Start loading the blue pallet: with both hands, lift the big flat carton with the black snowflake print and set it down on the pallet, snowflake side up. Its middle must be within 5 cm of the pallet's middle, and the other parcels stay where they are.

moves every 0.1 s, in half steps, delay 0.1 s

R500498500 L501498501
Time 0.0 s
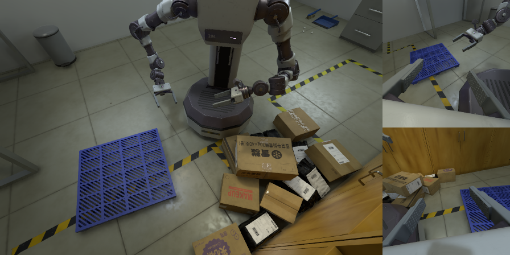C553 R454696441534525409408487462104e417620528 L523669420408538504517532593104e630656458

Le516490490
Le537476475
L500500500e553464462
Le554458455
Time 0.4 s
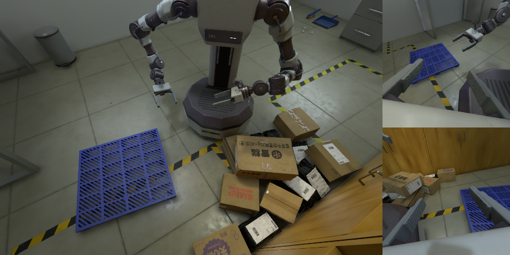C553 R454696441534525409408487462104e417620528 L523669420408538504517532593104e636652454

R501498501 Le551454452
Le546454452
Le541454451
Le533456451
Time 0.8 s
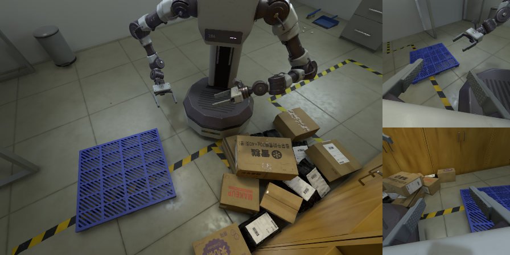C553 R454696441534525409408487462104e417620528 L523669420408538504517532593104e644644445

Le529456449
Le524458451
Le519460451
Le514462455
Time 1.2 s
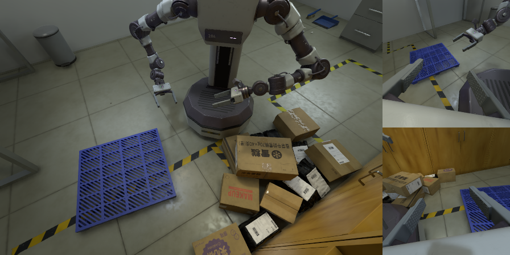C553 R454696441534525409408487462104e417620528 L523669420408538504517532593104e649636435

Le510460453
R507494496500498503500 L509496497500498500500e513462462
R523486480501492504500 L524492487503496497500e520460478
R543472464501484507500 L544486476506490494500e533454493
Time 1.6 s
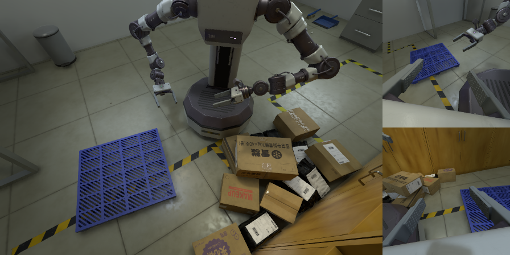C553 R455696441534526410409486462104e417620528 L524669419408538503516532593104e650630429

R561460445504478510500 L562478464509486492500
R575452434504472513500 L577476455510482490500
R584446428506468514500 L582472450513482490500
R587446428507466516500 L585472450513480490500
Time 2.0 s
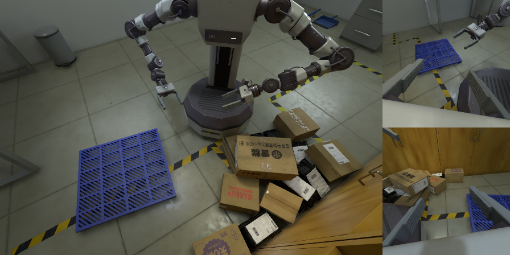C553 R469687428547531418418481446104e411616520 L538665411410544496507524597104e661615429

R585446430507468516500 L584472451513480490500
R584446428506468514500 L585472452511480489500
R583444427506468514500 L588472453511480489500
R583444427506466514500 L588470455511480489500
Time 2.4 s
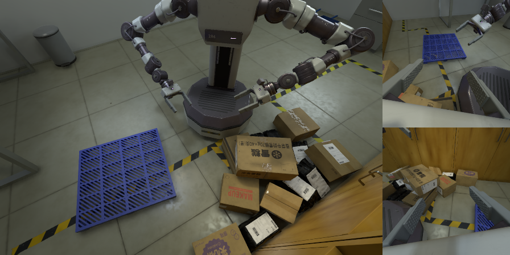C553 R485677414560539430434476429104e409618508 L555659401415551488496516599104e669597432

R581446428507468516500 L588470461511480489500
R581446428506468514500 L589468462511480489500
R581446428506468514500 L591468467511482489500
R581446428504468516500 L594466470511480489500
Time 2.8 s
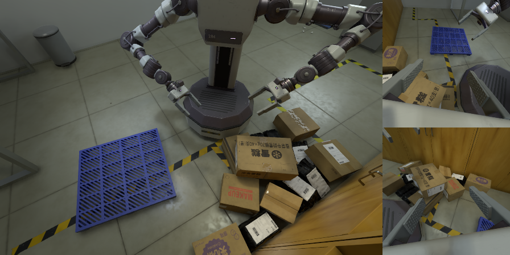C553 R501667400569548446453473416104e411624487 L572654394421559482484509598104e673577437

R580446430506468517500 L594464475511480489500
R578446431507468516500 L593464481511480489500
R580444430507468516500 L595462482511480489500
R580446430507468516500 L596462487511480489500e493424547
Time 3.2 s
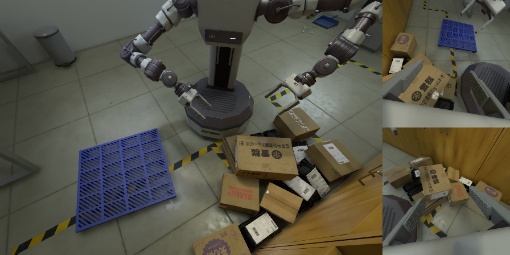C553 R514658388573556461471473408104e417624464 L588648389428565477473503596104e673562441

R578446431504468516500 L598460491511480489500
R575446431504468516500 L599460495513480490500
R575446431504468516500 L599458498511480489500
R575444428506468514500 L599456498513482487500
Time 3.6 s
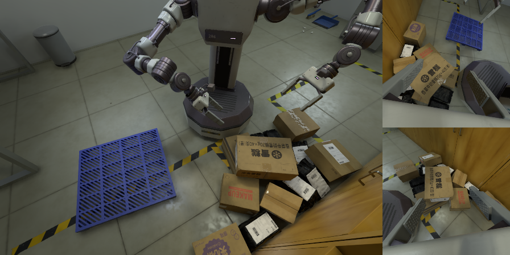C553 R531647372573565481498475403104e436609428 L609639387437573473458497591104e670544453

R575444431506470514500 L598456499513482487500
R574444433506470514500e632378406 L599456501511480489500
R573448434506470514500e649358420 L598458502511480489500
R563454438504474513500e657358446 L589462502510482490500
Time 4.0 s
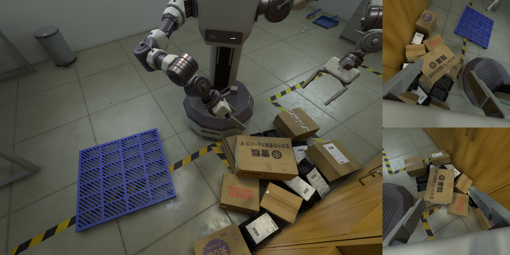C553 R546637359569572500521480404104e461587409 L628631387446580472447494584104e665533460

R548462447503480511500e659382467 L571468500509486492500
R531468461500486508500e633420487 L549476502506490494500
R516480479 L524488502
hold
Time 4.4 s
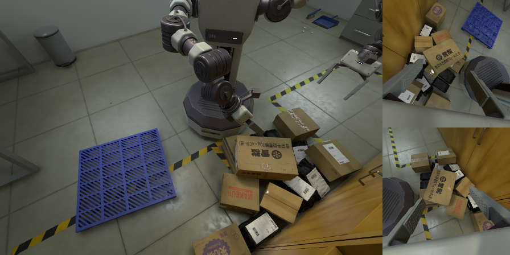C553 R553631351564576508532483407104e485569405 L639627387452583472440492580104e663529462

hold
R497498503
hold
hold
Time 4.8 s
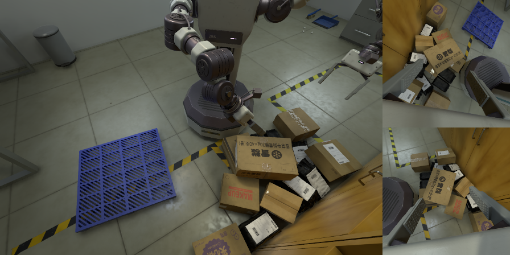C553 R553631351564576508532483407104e485569405 L639627387452583472440492580104e663529462

R499498504
R497498506 L497496503
hold
hold
L500498503
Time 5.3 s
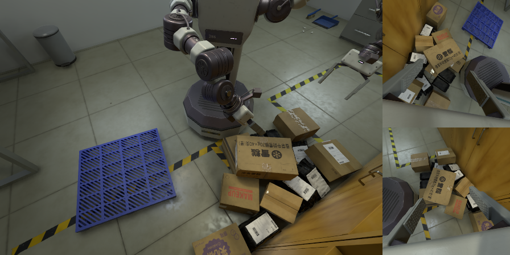C553 R553631351564576508532483407104e484569405 L639627387452583472441492580104e663529462

R501498504
hold
R499500504 L499500501
R497506503e508508500 L499506501e503512494
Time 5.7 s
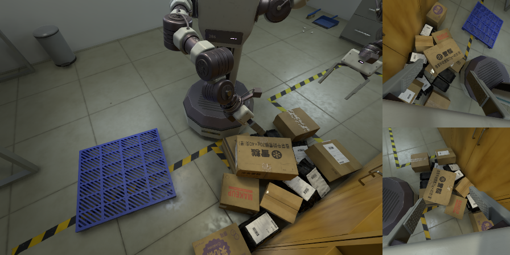C553 R553631351564576508532483407104e484569405 L639627387452583472441493580104e663529462

R499516501e508518500 L499516501e503520494
R500526503e508528500 L499526501e501530496
R500534503e506536500 L499532501e500538497
R499540504e506542500 L499540501e500546497
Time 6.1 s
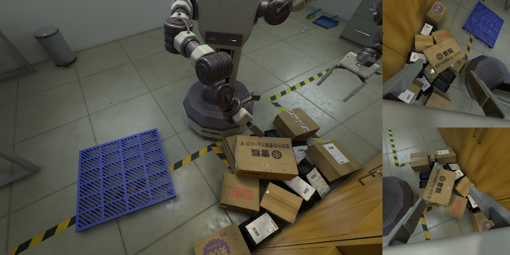C553 R553635351564576508532483407104e485572405 L639631387452583472441492580104e663532462

R499546504e506548500 L500546503e501550496
R499554504e504552499 L500554503e506554492
R500550503e504548499 L500550503e504550493
R500546503e506546500 L499544501e503548494
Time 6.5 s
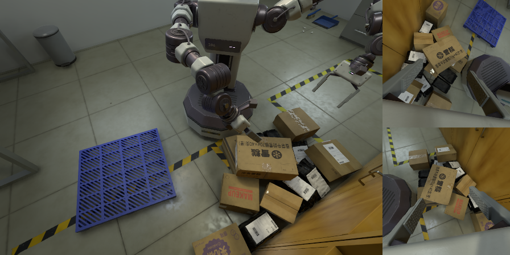C553 R553646351564576508532483407104e484584405 L639642387452583472441492580104e663543461

R500540503e506542500 L500540500e500544494
R499542504e506544500 L499542501e500546494
R499544504e506546500 L499544501e501548496
R499542501e506544500 L500542503e500548497
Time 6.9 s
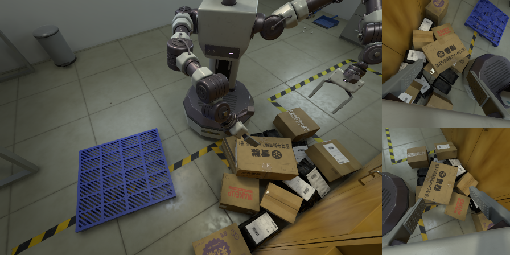C553 R553653351564576508532483407104e484590405 L639649387452583472441493580104e663549461

R499542501e506546500 L500542503e500548497
R500542503e506546500 L500542503e500548497
R499544504e506546500 L499542501e501550496
R500542503e506544500 L500540500e501548496
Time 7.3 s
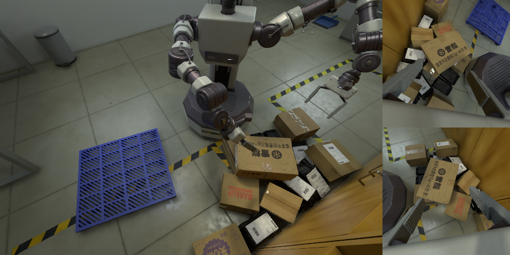C553 R553662351564576508532483407104e484599405 L639658387452583472441492580104e663558461

R499544501e506546500 L500546500e503550494
R500544503e506546500 L499546501e501550496
R499544504e506546500 L499544501e501548496
R499544504e506546500 L499542501e501546496
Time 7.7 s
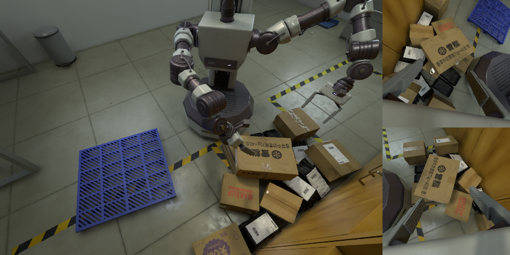C553 R553671351564576508532483407104e485607405 L639667387452583472441492580104e663567461

R499538501e506542500 L499538501e500542497
R499538501e506542500 L499540501e500544497
R500538503e506542500 L500538503e500546497
R500542503e503544500 L500540503e500546497
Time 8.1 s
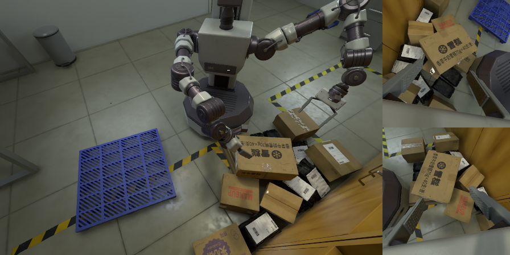C553 R553680352564576508532483407104e485618405 L639676387452583472441492580104e663577461

R500546503e503546500 L500544500e501548496
R499544501e506546500 L499544501e501550496
R499544501e506546500 L500544500e501550496
R500544503e506546500 L499544501e500550497
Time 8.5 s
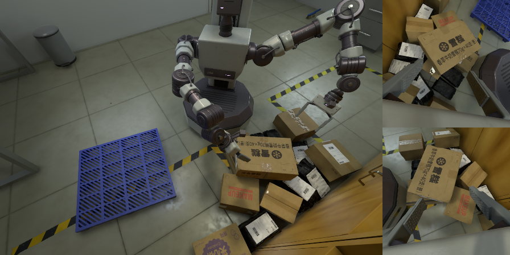C553 R553689351564576508532483407104e485626405 L639684387452583472441492580104e663586461

R500546503e503548500 L499546501e501550496
R499546501e504548499 L499544501e501548496
R499542501e506546500 L501542501e501546496
R500540503e506544500 L501540501e500546497
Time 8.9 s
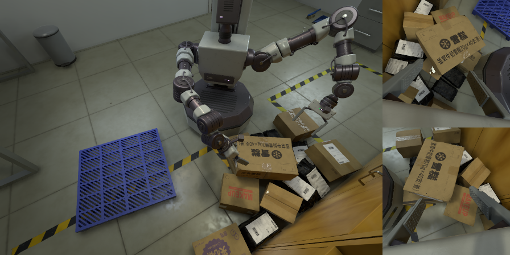C553 R553698351564576508532483407104e485635405 L639693387452583472441493580104e663595461

R500542503e503546500 L499544501e500548497
R500546503e503548500 L499544501e500550497
R499548501e503548500 L499546501e501550496
R499542501e506544500 L500542500e501548496
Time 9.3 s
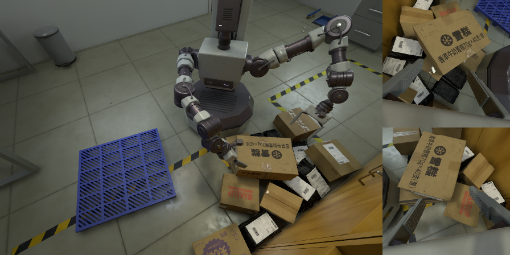C553 R553705352564576508532483407104e485642405 L639701387452583472441492580104e663601461

R499538501e506542500 L500540500e500546497
R500534503e506540500 L500534500e497544500
R500528503e504534501 L499526501e497536503
R500518503e504522501 L499516501e499524501
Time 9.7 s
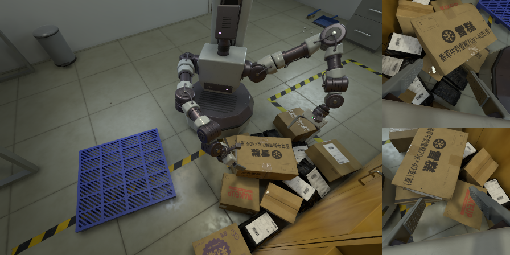C553 R553714352564576508532483407104e485652405 L639709387452583472440493580104e663611462

L499508501e501514499
R499502501
hold
hold
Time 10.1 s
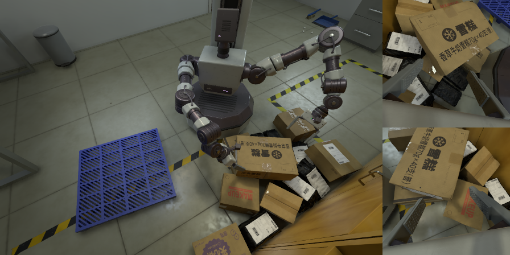C553 R553715352564576508532483407104e484653405 L639710387452583472441493580104e663613462

hold
R501516501 L500516503
R503536503e496518501 L499536504
R503564506e487532498 L499562504
R501578507e489542500 L499576504
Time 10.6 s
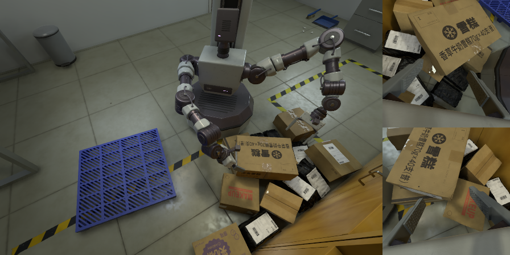C553 R553721352564576508532483407104e483656405 L639716387452583472441492580104e665616460

R503586506 L499586504
R504588507 L497586506
R511580509499498501500 L491580503
R518568510 L486568500500500497500
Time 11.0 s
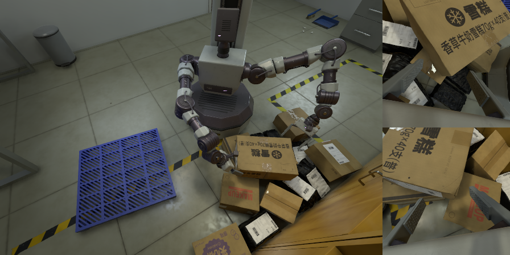C553 R554736353564576508532483407104e483663405 L639731388452583472441492580104e668623455

R527548513 L479552493
R530534513e511520503 L473536490
R530516513e507508501 L472518488
R527504513e508504503 L473508490
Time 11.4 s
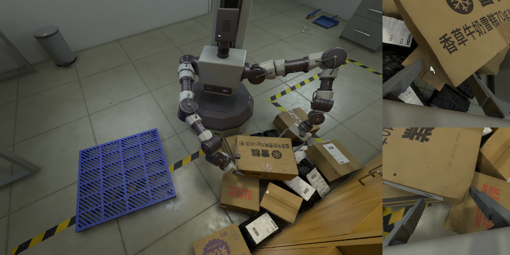C553 R559745355564577508533483407104e487670405 L634741387452583472441493580104e671632450

R525496511 L476500490
R527496513500500497500 L475500491
R528496512 L473500490
hold
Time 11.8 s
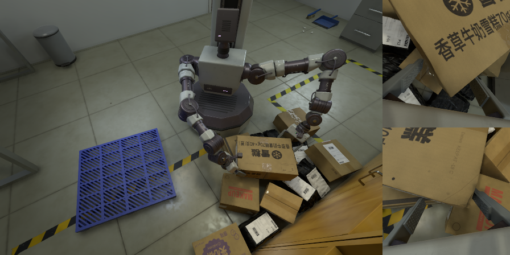C553 R561745356562578508534482407104e488669405 L632741386454585473440493580104e671633449

hold
hold
R525482511 L475484491
R525464511 L476468490
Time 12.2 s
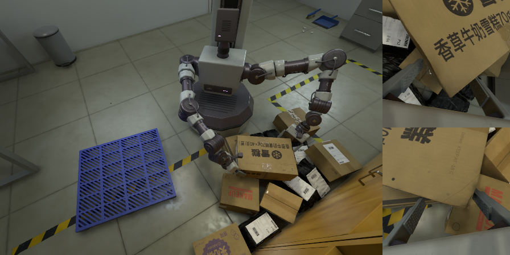C553 R561745356561579508534483408104e488669405 L632741386455585474440493580104e671633449

R527438510 L476442490
R527418510 L476422490
R527418510 L476422490
R528430512 L476434493
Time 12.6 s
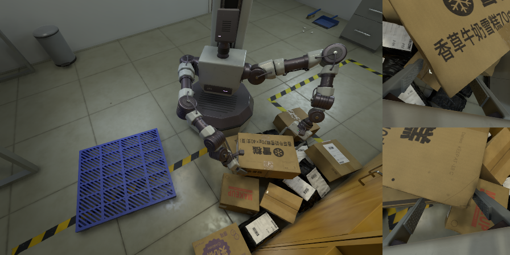C553 R561734356561579507534482407104e485662404 L632730386455586474440493580104e668625452

R528454512 L477458491
hold
hold
hold
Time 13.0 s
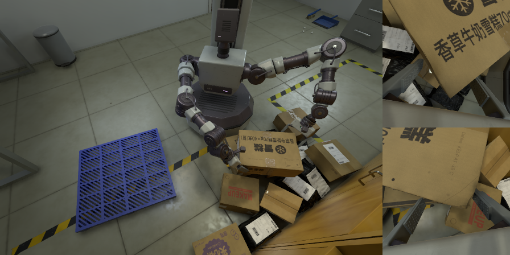C553 R561730356561579507534483407104e485659405 L632726386455586474440493580104e667622454

hold
Le511520506
L476490490494500508500e520536514
Le525550523
L476492490e525556523
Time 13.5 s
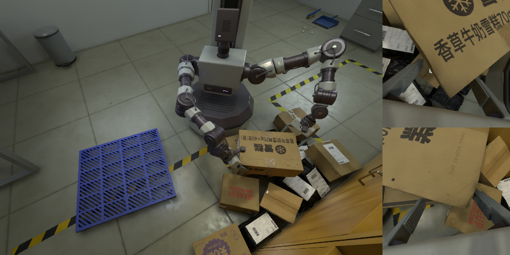C553 R561730356561579507534483407104e485659405 L632726386455586474440493580104e669626457

Le524558521
Le521558516
Le520558514
Le517556511
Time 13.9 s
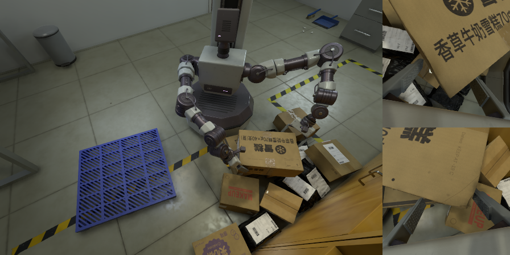C553 R561730356561579507534483407104e485659405 L632726386455586474440493580104e673635460

Le517554514
Le513554507
Le511554506
R515488513501502490500 L465492490494502508500
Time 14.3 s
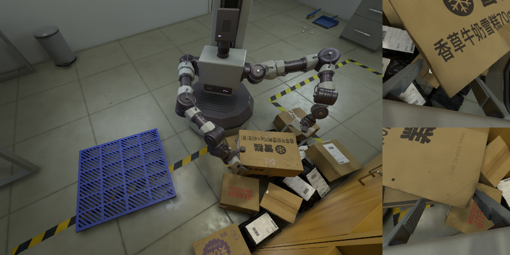C553 R561730356561579507534483407104e485659405 L632726386455586474440493580104e675643463

R497488517501506490500 L449492488494504508500
R472488522503508489500 L427492485494508508500
R452486525503510489500 L410492482496510510500
R431486529504514490500 L390492482496512510500
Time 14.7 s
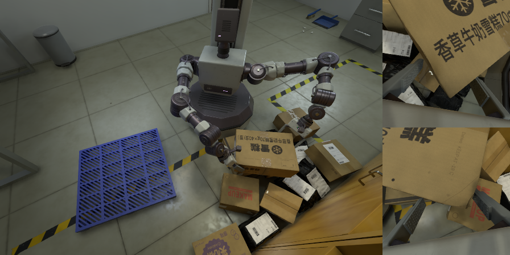C553 R554730357560579505531482407104e478659405 L626726385455586475443493582104e676646461

R418486531501516490500 L377492481496514510500
R408486532501516490500e378524542 L369492481496516510500
R405486532503516489500e382526543 L364492479496516510500
R405486532503518489500 L363490481497516511500
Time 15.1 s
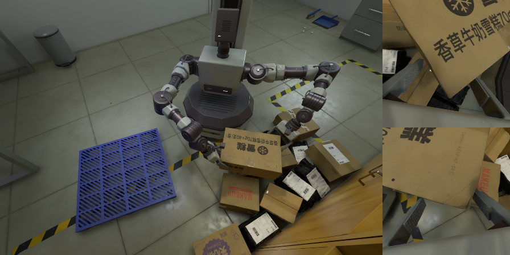C553 R533730362560580500523483404104e456660410 L608727383452586480450493586104e675652450

R405486532501518490500 L360490481496518513500
R404486530501518490500 L357492481496518513500
R404486530501518490500 L356492482496516513500
R405488529501518490500 L356492485497516511500e439552386
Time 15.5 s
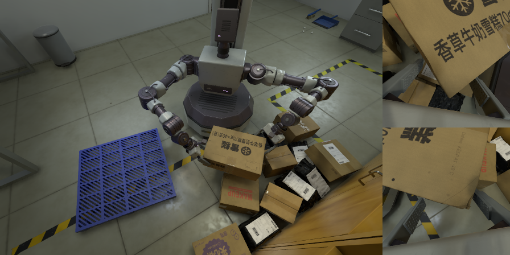C553 R507730368559580493511483402104e431661424 L583727380449585486461492592104e668665426

R404488530500518489500 L354492483497518511500
R405490529499518490500 L354494486497518511500
R404492530499518490500 L353496488497518511500
R405494532499518490500 L352498492498518513500
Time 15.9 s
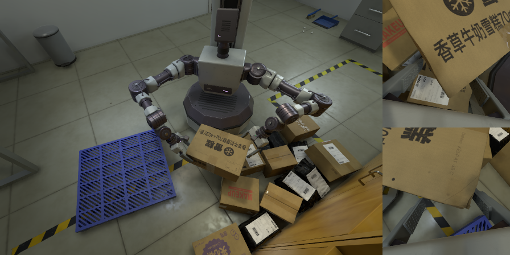C553 R484730374557581487501483401104e417661439 L561728378448585492471491595104e653673405

R404496533499518490500 L350500493498518513500e397530413
R405500535499518490500 L350502496498518513500e400524424
R405502535499518490500 L349502498497518514500
R408506535497518491500 L352506500498518513500
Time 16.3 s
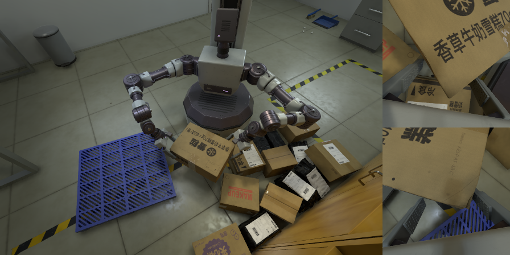C553 R464731380556581481491484402104e409661451 L541731376447585497480491598104e639676393

R409508536497518491500 L351510503498518513500
R409510539497518491500 L351510506500518514500
R408512540497518491500 L349512509500518514500
R409516542497518491500 L350516513500518514500
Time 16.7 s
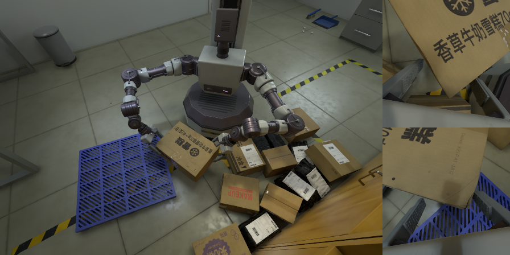C553 R439735389553581475479484404104e402662468 L515735376446584504493490599104e612681381

R411520540497518491500 L350520516500516514500
R413522543496518493500 L353522519501516513500
R413522543496518493500 L353522522501518513500
R416524543496518493500 L354522523501518513500
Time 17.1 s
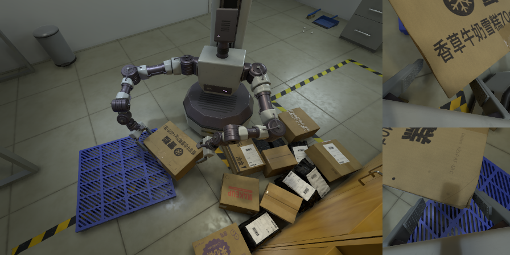C553 R421741398550582470470484406104e400664476 L495741378446584510502490599104e595684379

R416526540496518493500 L353524524500516514500
R416526540494518494500 L354524526501516513500
R416526540494518494500 L354524529501516513500
R421528536494518494500 L358526527501516513500
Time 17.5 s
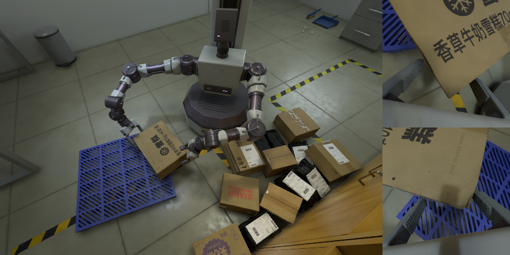C553 R401747409545582465460484410104e399665484 L473749380447583516513490599104e572686381

R429532531494516494500 L367528527501514513500
R449542519494512494500e503518486 L391538523501512513500
R473552507494508494500e503518480 L421548522
R497552494 L449550519
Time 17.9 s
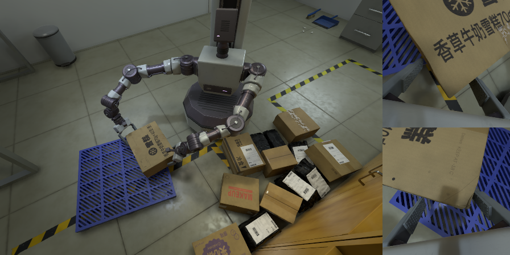C553 R384758417541582461452484414104e399668483 L453759382448583521523490597104e545685391

R511542489 L466542520
R518530485 L472528517
R521522485 L476520515
R520508483 L476506515
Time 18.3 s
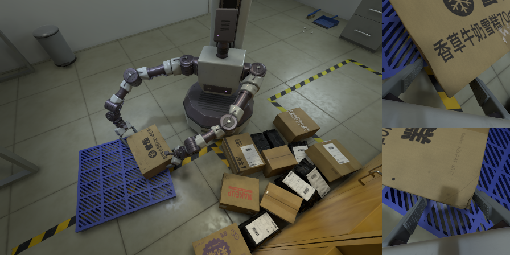C553 R383767418540583461451483414104e400672481 L452768382447582521523491597104e542689394

R523500483494500491500
L479502518504500507500
hold
hold
R509492492 L493500510
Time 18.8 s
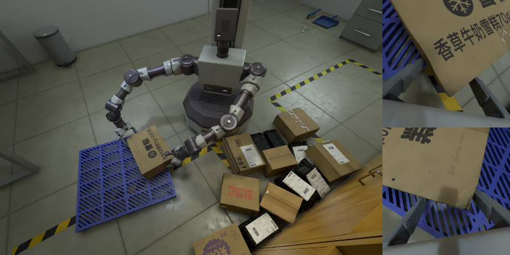C553 R383767418541582460451483414104e400673480 L452768382446582520523491597104e542689394

R494484500496502493500 L507496501
R477462508497504494500 L527488490
R467438515499508496500 L550476479503496503500
R473412515500510497500 L565454472499488501500
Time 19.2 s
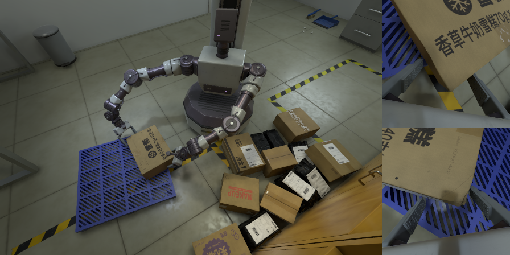C553 R379762419542581458449483416104e400671480 L456766380444580521523490597104e549690390

R489396506500514497500 L569434474497480500500
R507394493500522497500 L569418476497476500500
R521414485503530494500 L571418475497474500500
R534444475503536494500 L567422476497476500500
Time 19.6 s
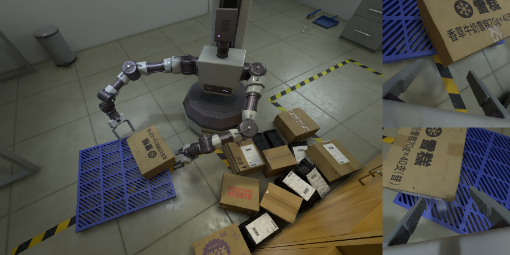C553 R379744419538580453438485423104e398662491 L469753376442581511508492599104e569689382

R541470468503538494500 L560430478497478500500
R545490466503540494500 L545444483500484500500
R547498465503540494500 L534462489500488500500
R547500465503542494500 L517478494
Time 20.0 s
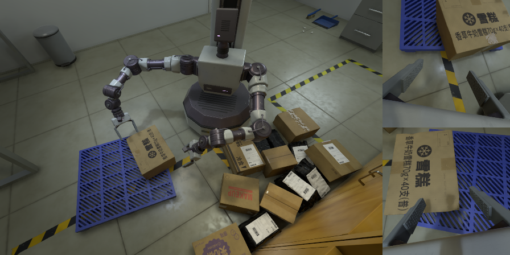C553 R388740412528580447420489442104e399663502 L478742372441580502495494600104e580685379

R547502465501542496500
R547500465500540494500 L501498501500500500500
R547502468501540493500
R548502466501540493500
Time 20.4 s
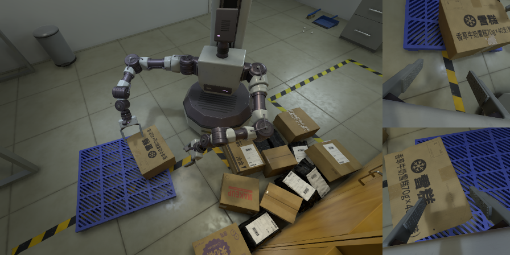C553 R396741405515580442406493466104e399663505 L479741372441581502495494600104e581685379

R547502468503540494500 L500498500
R547502468503540494500
R545502469501540496500e496494459
R545504469501540496500
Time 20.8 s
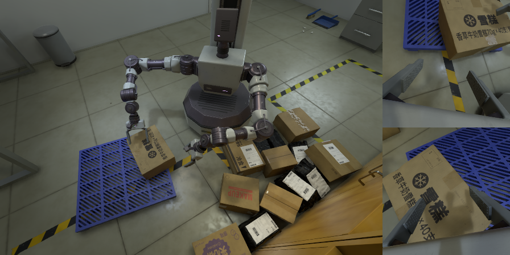C553 R404742400504581441401497488104e399664502 L479741372441581502495494600104e581684379

R544508471501538496500
R540524475503534494500
R531536480501526496500
R517542489501516499500
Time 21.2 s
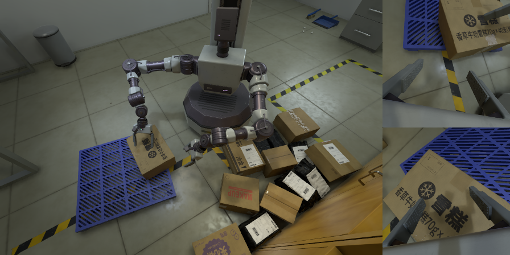C553 R413746394492582443401500514104e398664489 L479741372441581502495494600104e581684379

R506544497
R500538500e502508482
R499532501
R500534503
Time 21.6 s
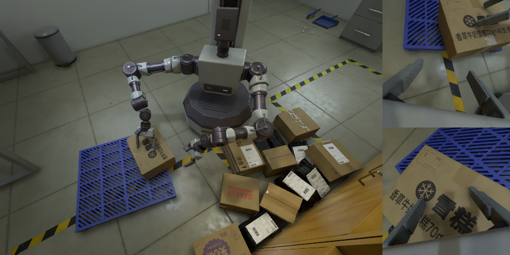C553 R413751393490581442402500517103e399665487 L479740372441580502495494600104e581684379

hold
hold
hold
L500500500
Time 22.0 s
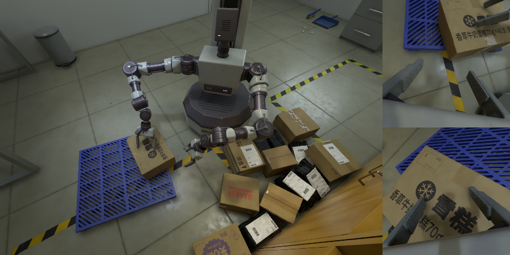C553 R413751393490580441402500517103e399665487 L479741372441580502495494600104e581685379

hold
hold
hold
L500500497
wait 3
R487534493
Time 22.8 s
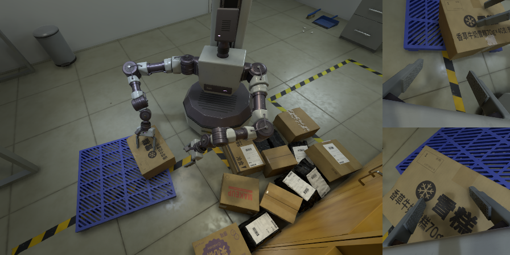C553 R413751393490580441402500517103e399665487 L479741371441580502495494600104e581685379

R473534484
R451534470
R438534466
R424534460
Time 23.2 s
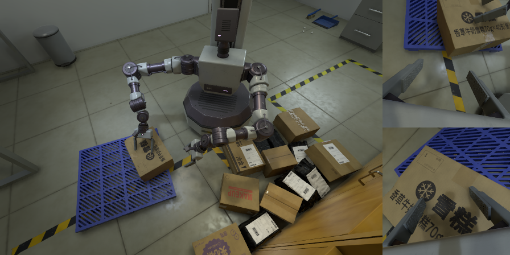C553 R409751389490580441401500517103e399665485 L480740371441580502495494600104e581685379

R418534457 L500500500
R415534457
R414534458
R414534458
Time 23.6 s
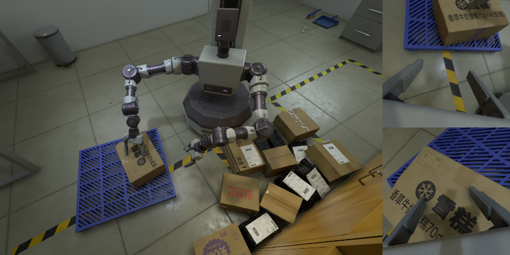C553 R393751378491580441401500516102e400666476 L480740371441580502495494600104e581685379

R414532458 L500502500
R414532458
R415534460
R422532461
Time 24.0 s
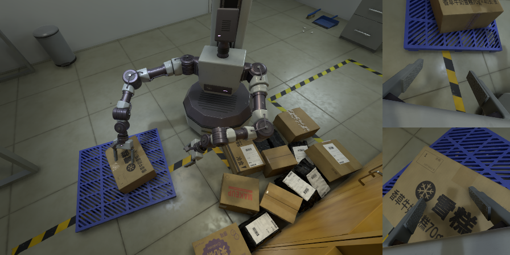C553 R378751369491580441401500516102e403667465 L480740371441580502495494600104e581685379

R431534467
R444532474 L499502501
R459534484
R475532494
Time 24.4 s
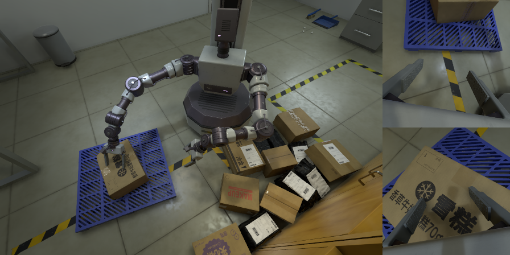C553 R368751362491580441401500516102e409671453 L479741371441580502495494600104e581685379

hold
hold
hold
R497508508
R499482510
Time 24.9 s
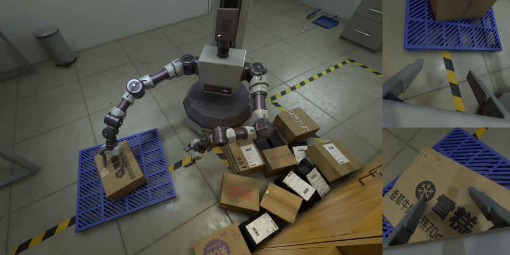C553 R367751362490580441401500516102e409671451 L479740371441580502495494600104e581685379

R507446518
R518408524
R528388531
R534400534e478438558
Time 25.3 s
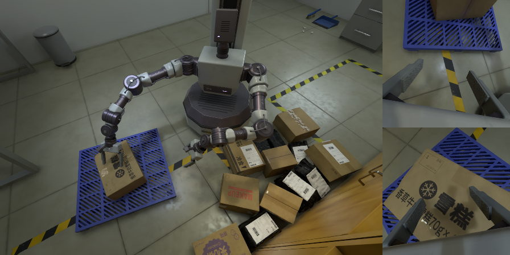C553 R368740365490582443402500517104e405661460 L479741371441581502495494600104e581684379

R532420533
R524440527
R514466517
hold
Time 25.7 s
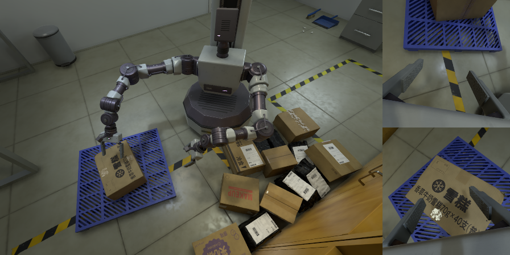C553 R373727370489582443402499517104e402654468 L479741371441581502495494600104e581684379

hold
hold
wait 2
R501498499
R503498497
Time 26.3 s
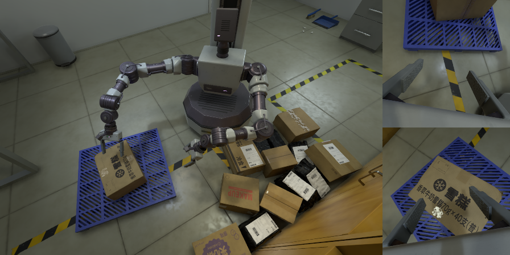C553 R374725371490582443401500517104e402653468 L479741371441581502495494600104e581684379

hold
hold
hold
hold
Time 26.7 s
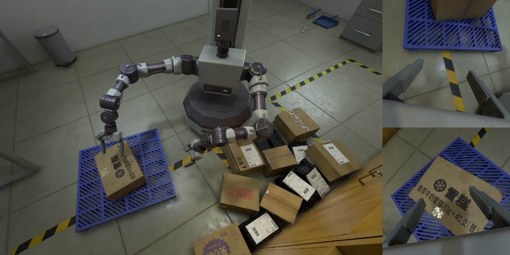C553 R374725370490582443401500517104e402653468 L479741371441581502495494600104e581684379

hold
hold
hold
hold
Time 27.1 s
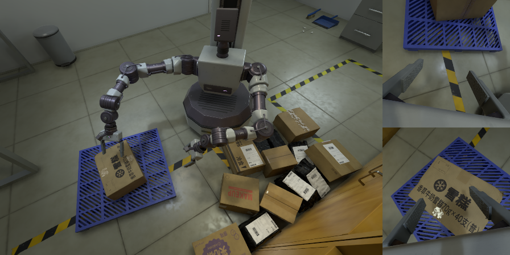C553 R374725370490582443401500517104e402653468 L479741371441581502495494600104e581684379

hold
hold
hold
hold
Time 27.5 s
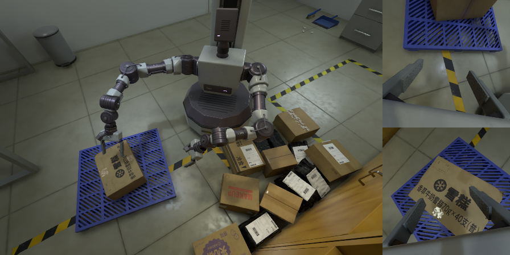C553 R374725370490582443401500517104e402653468 L479741371441581502495494600104e581684379

done
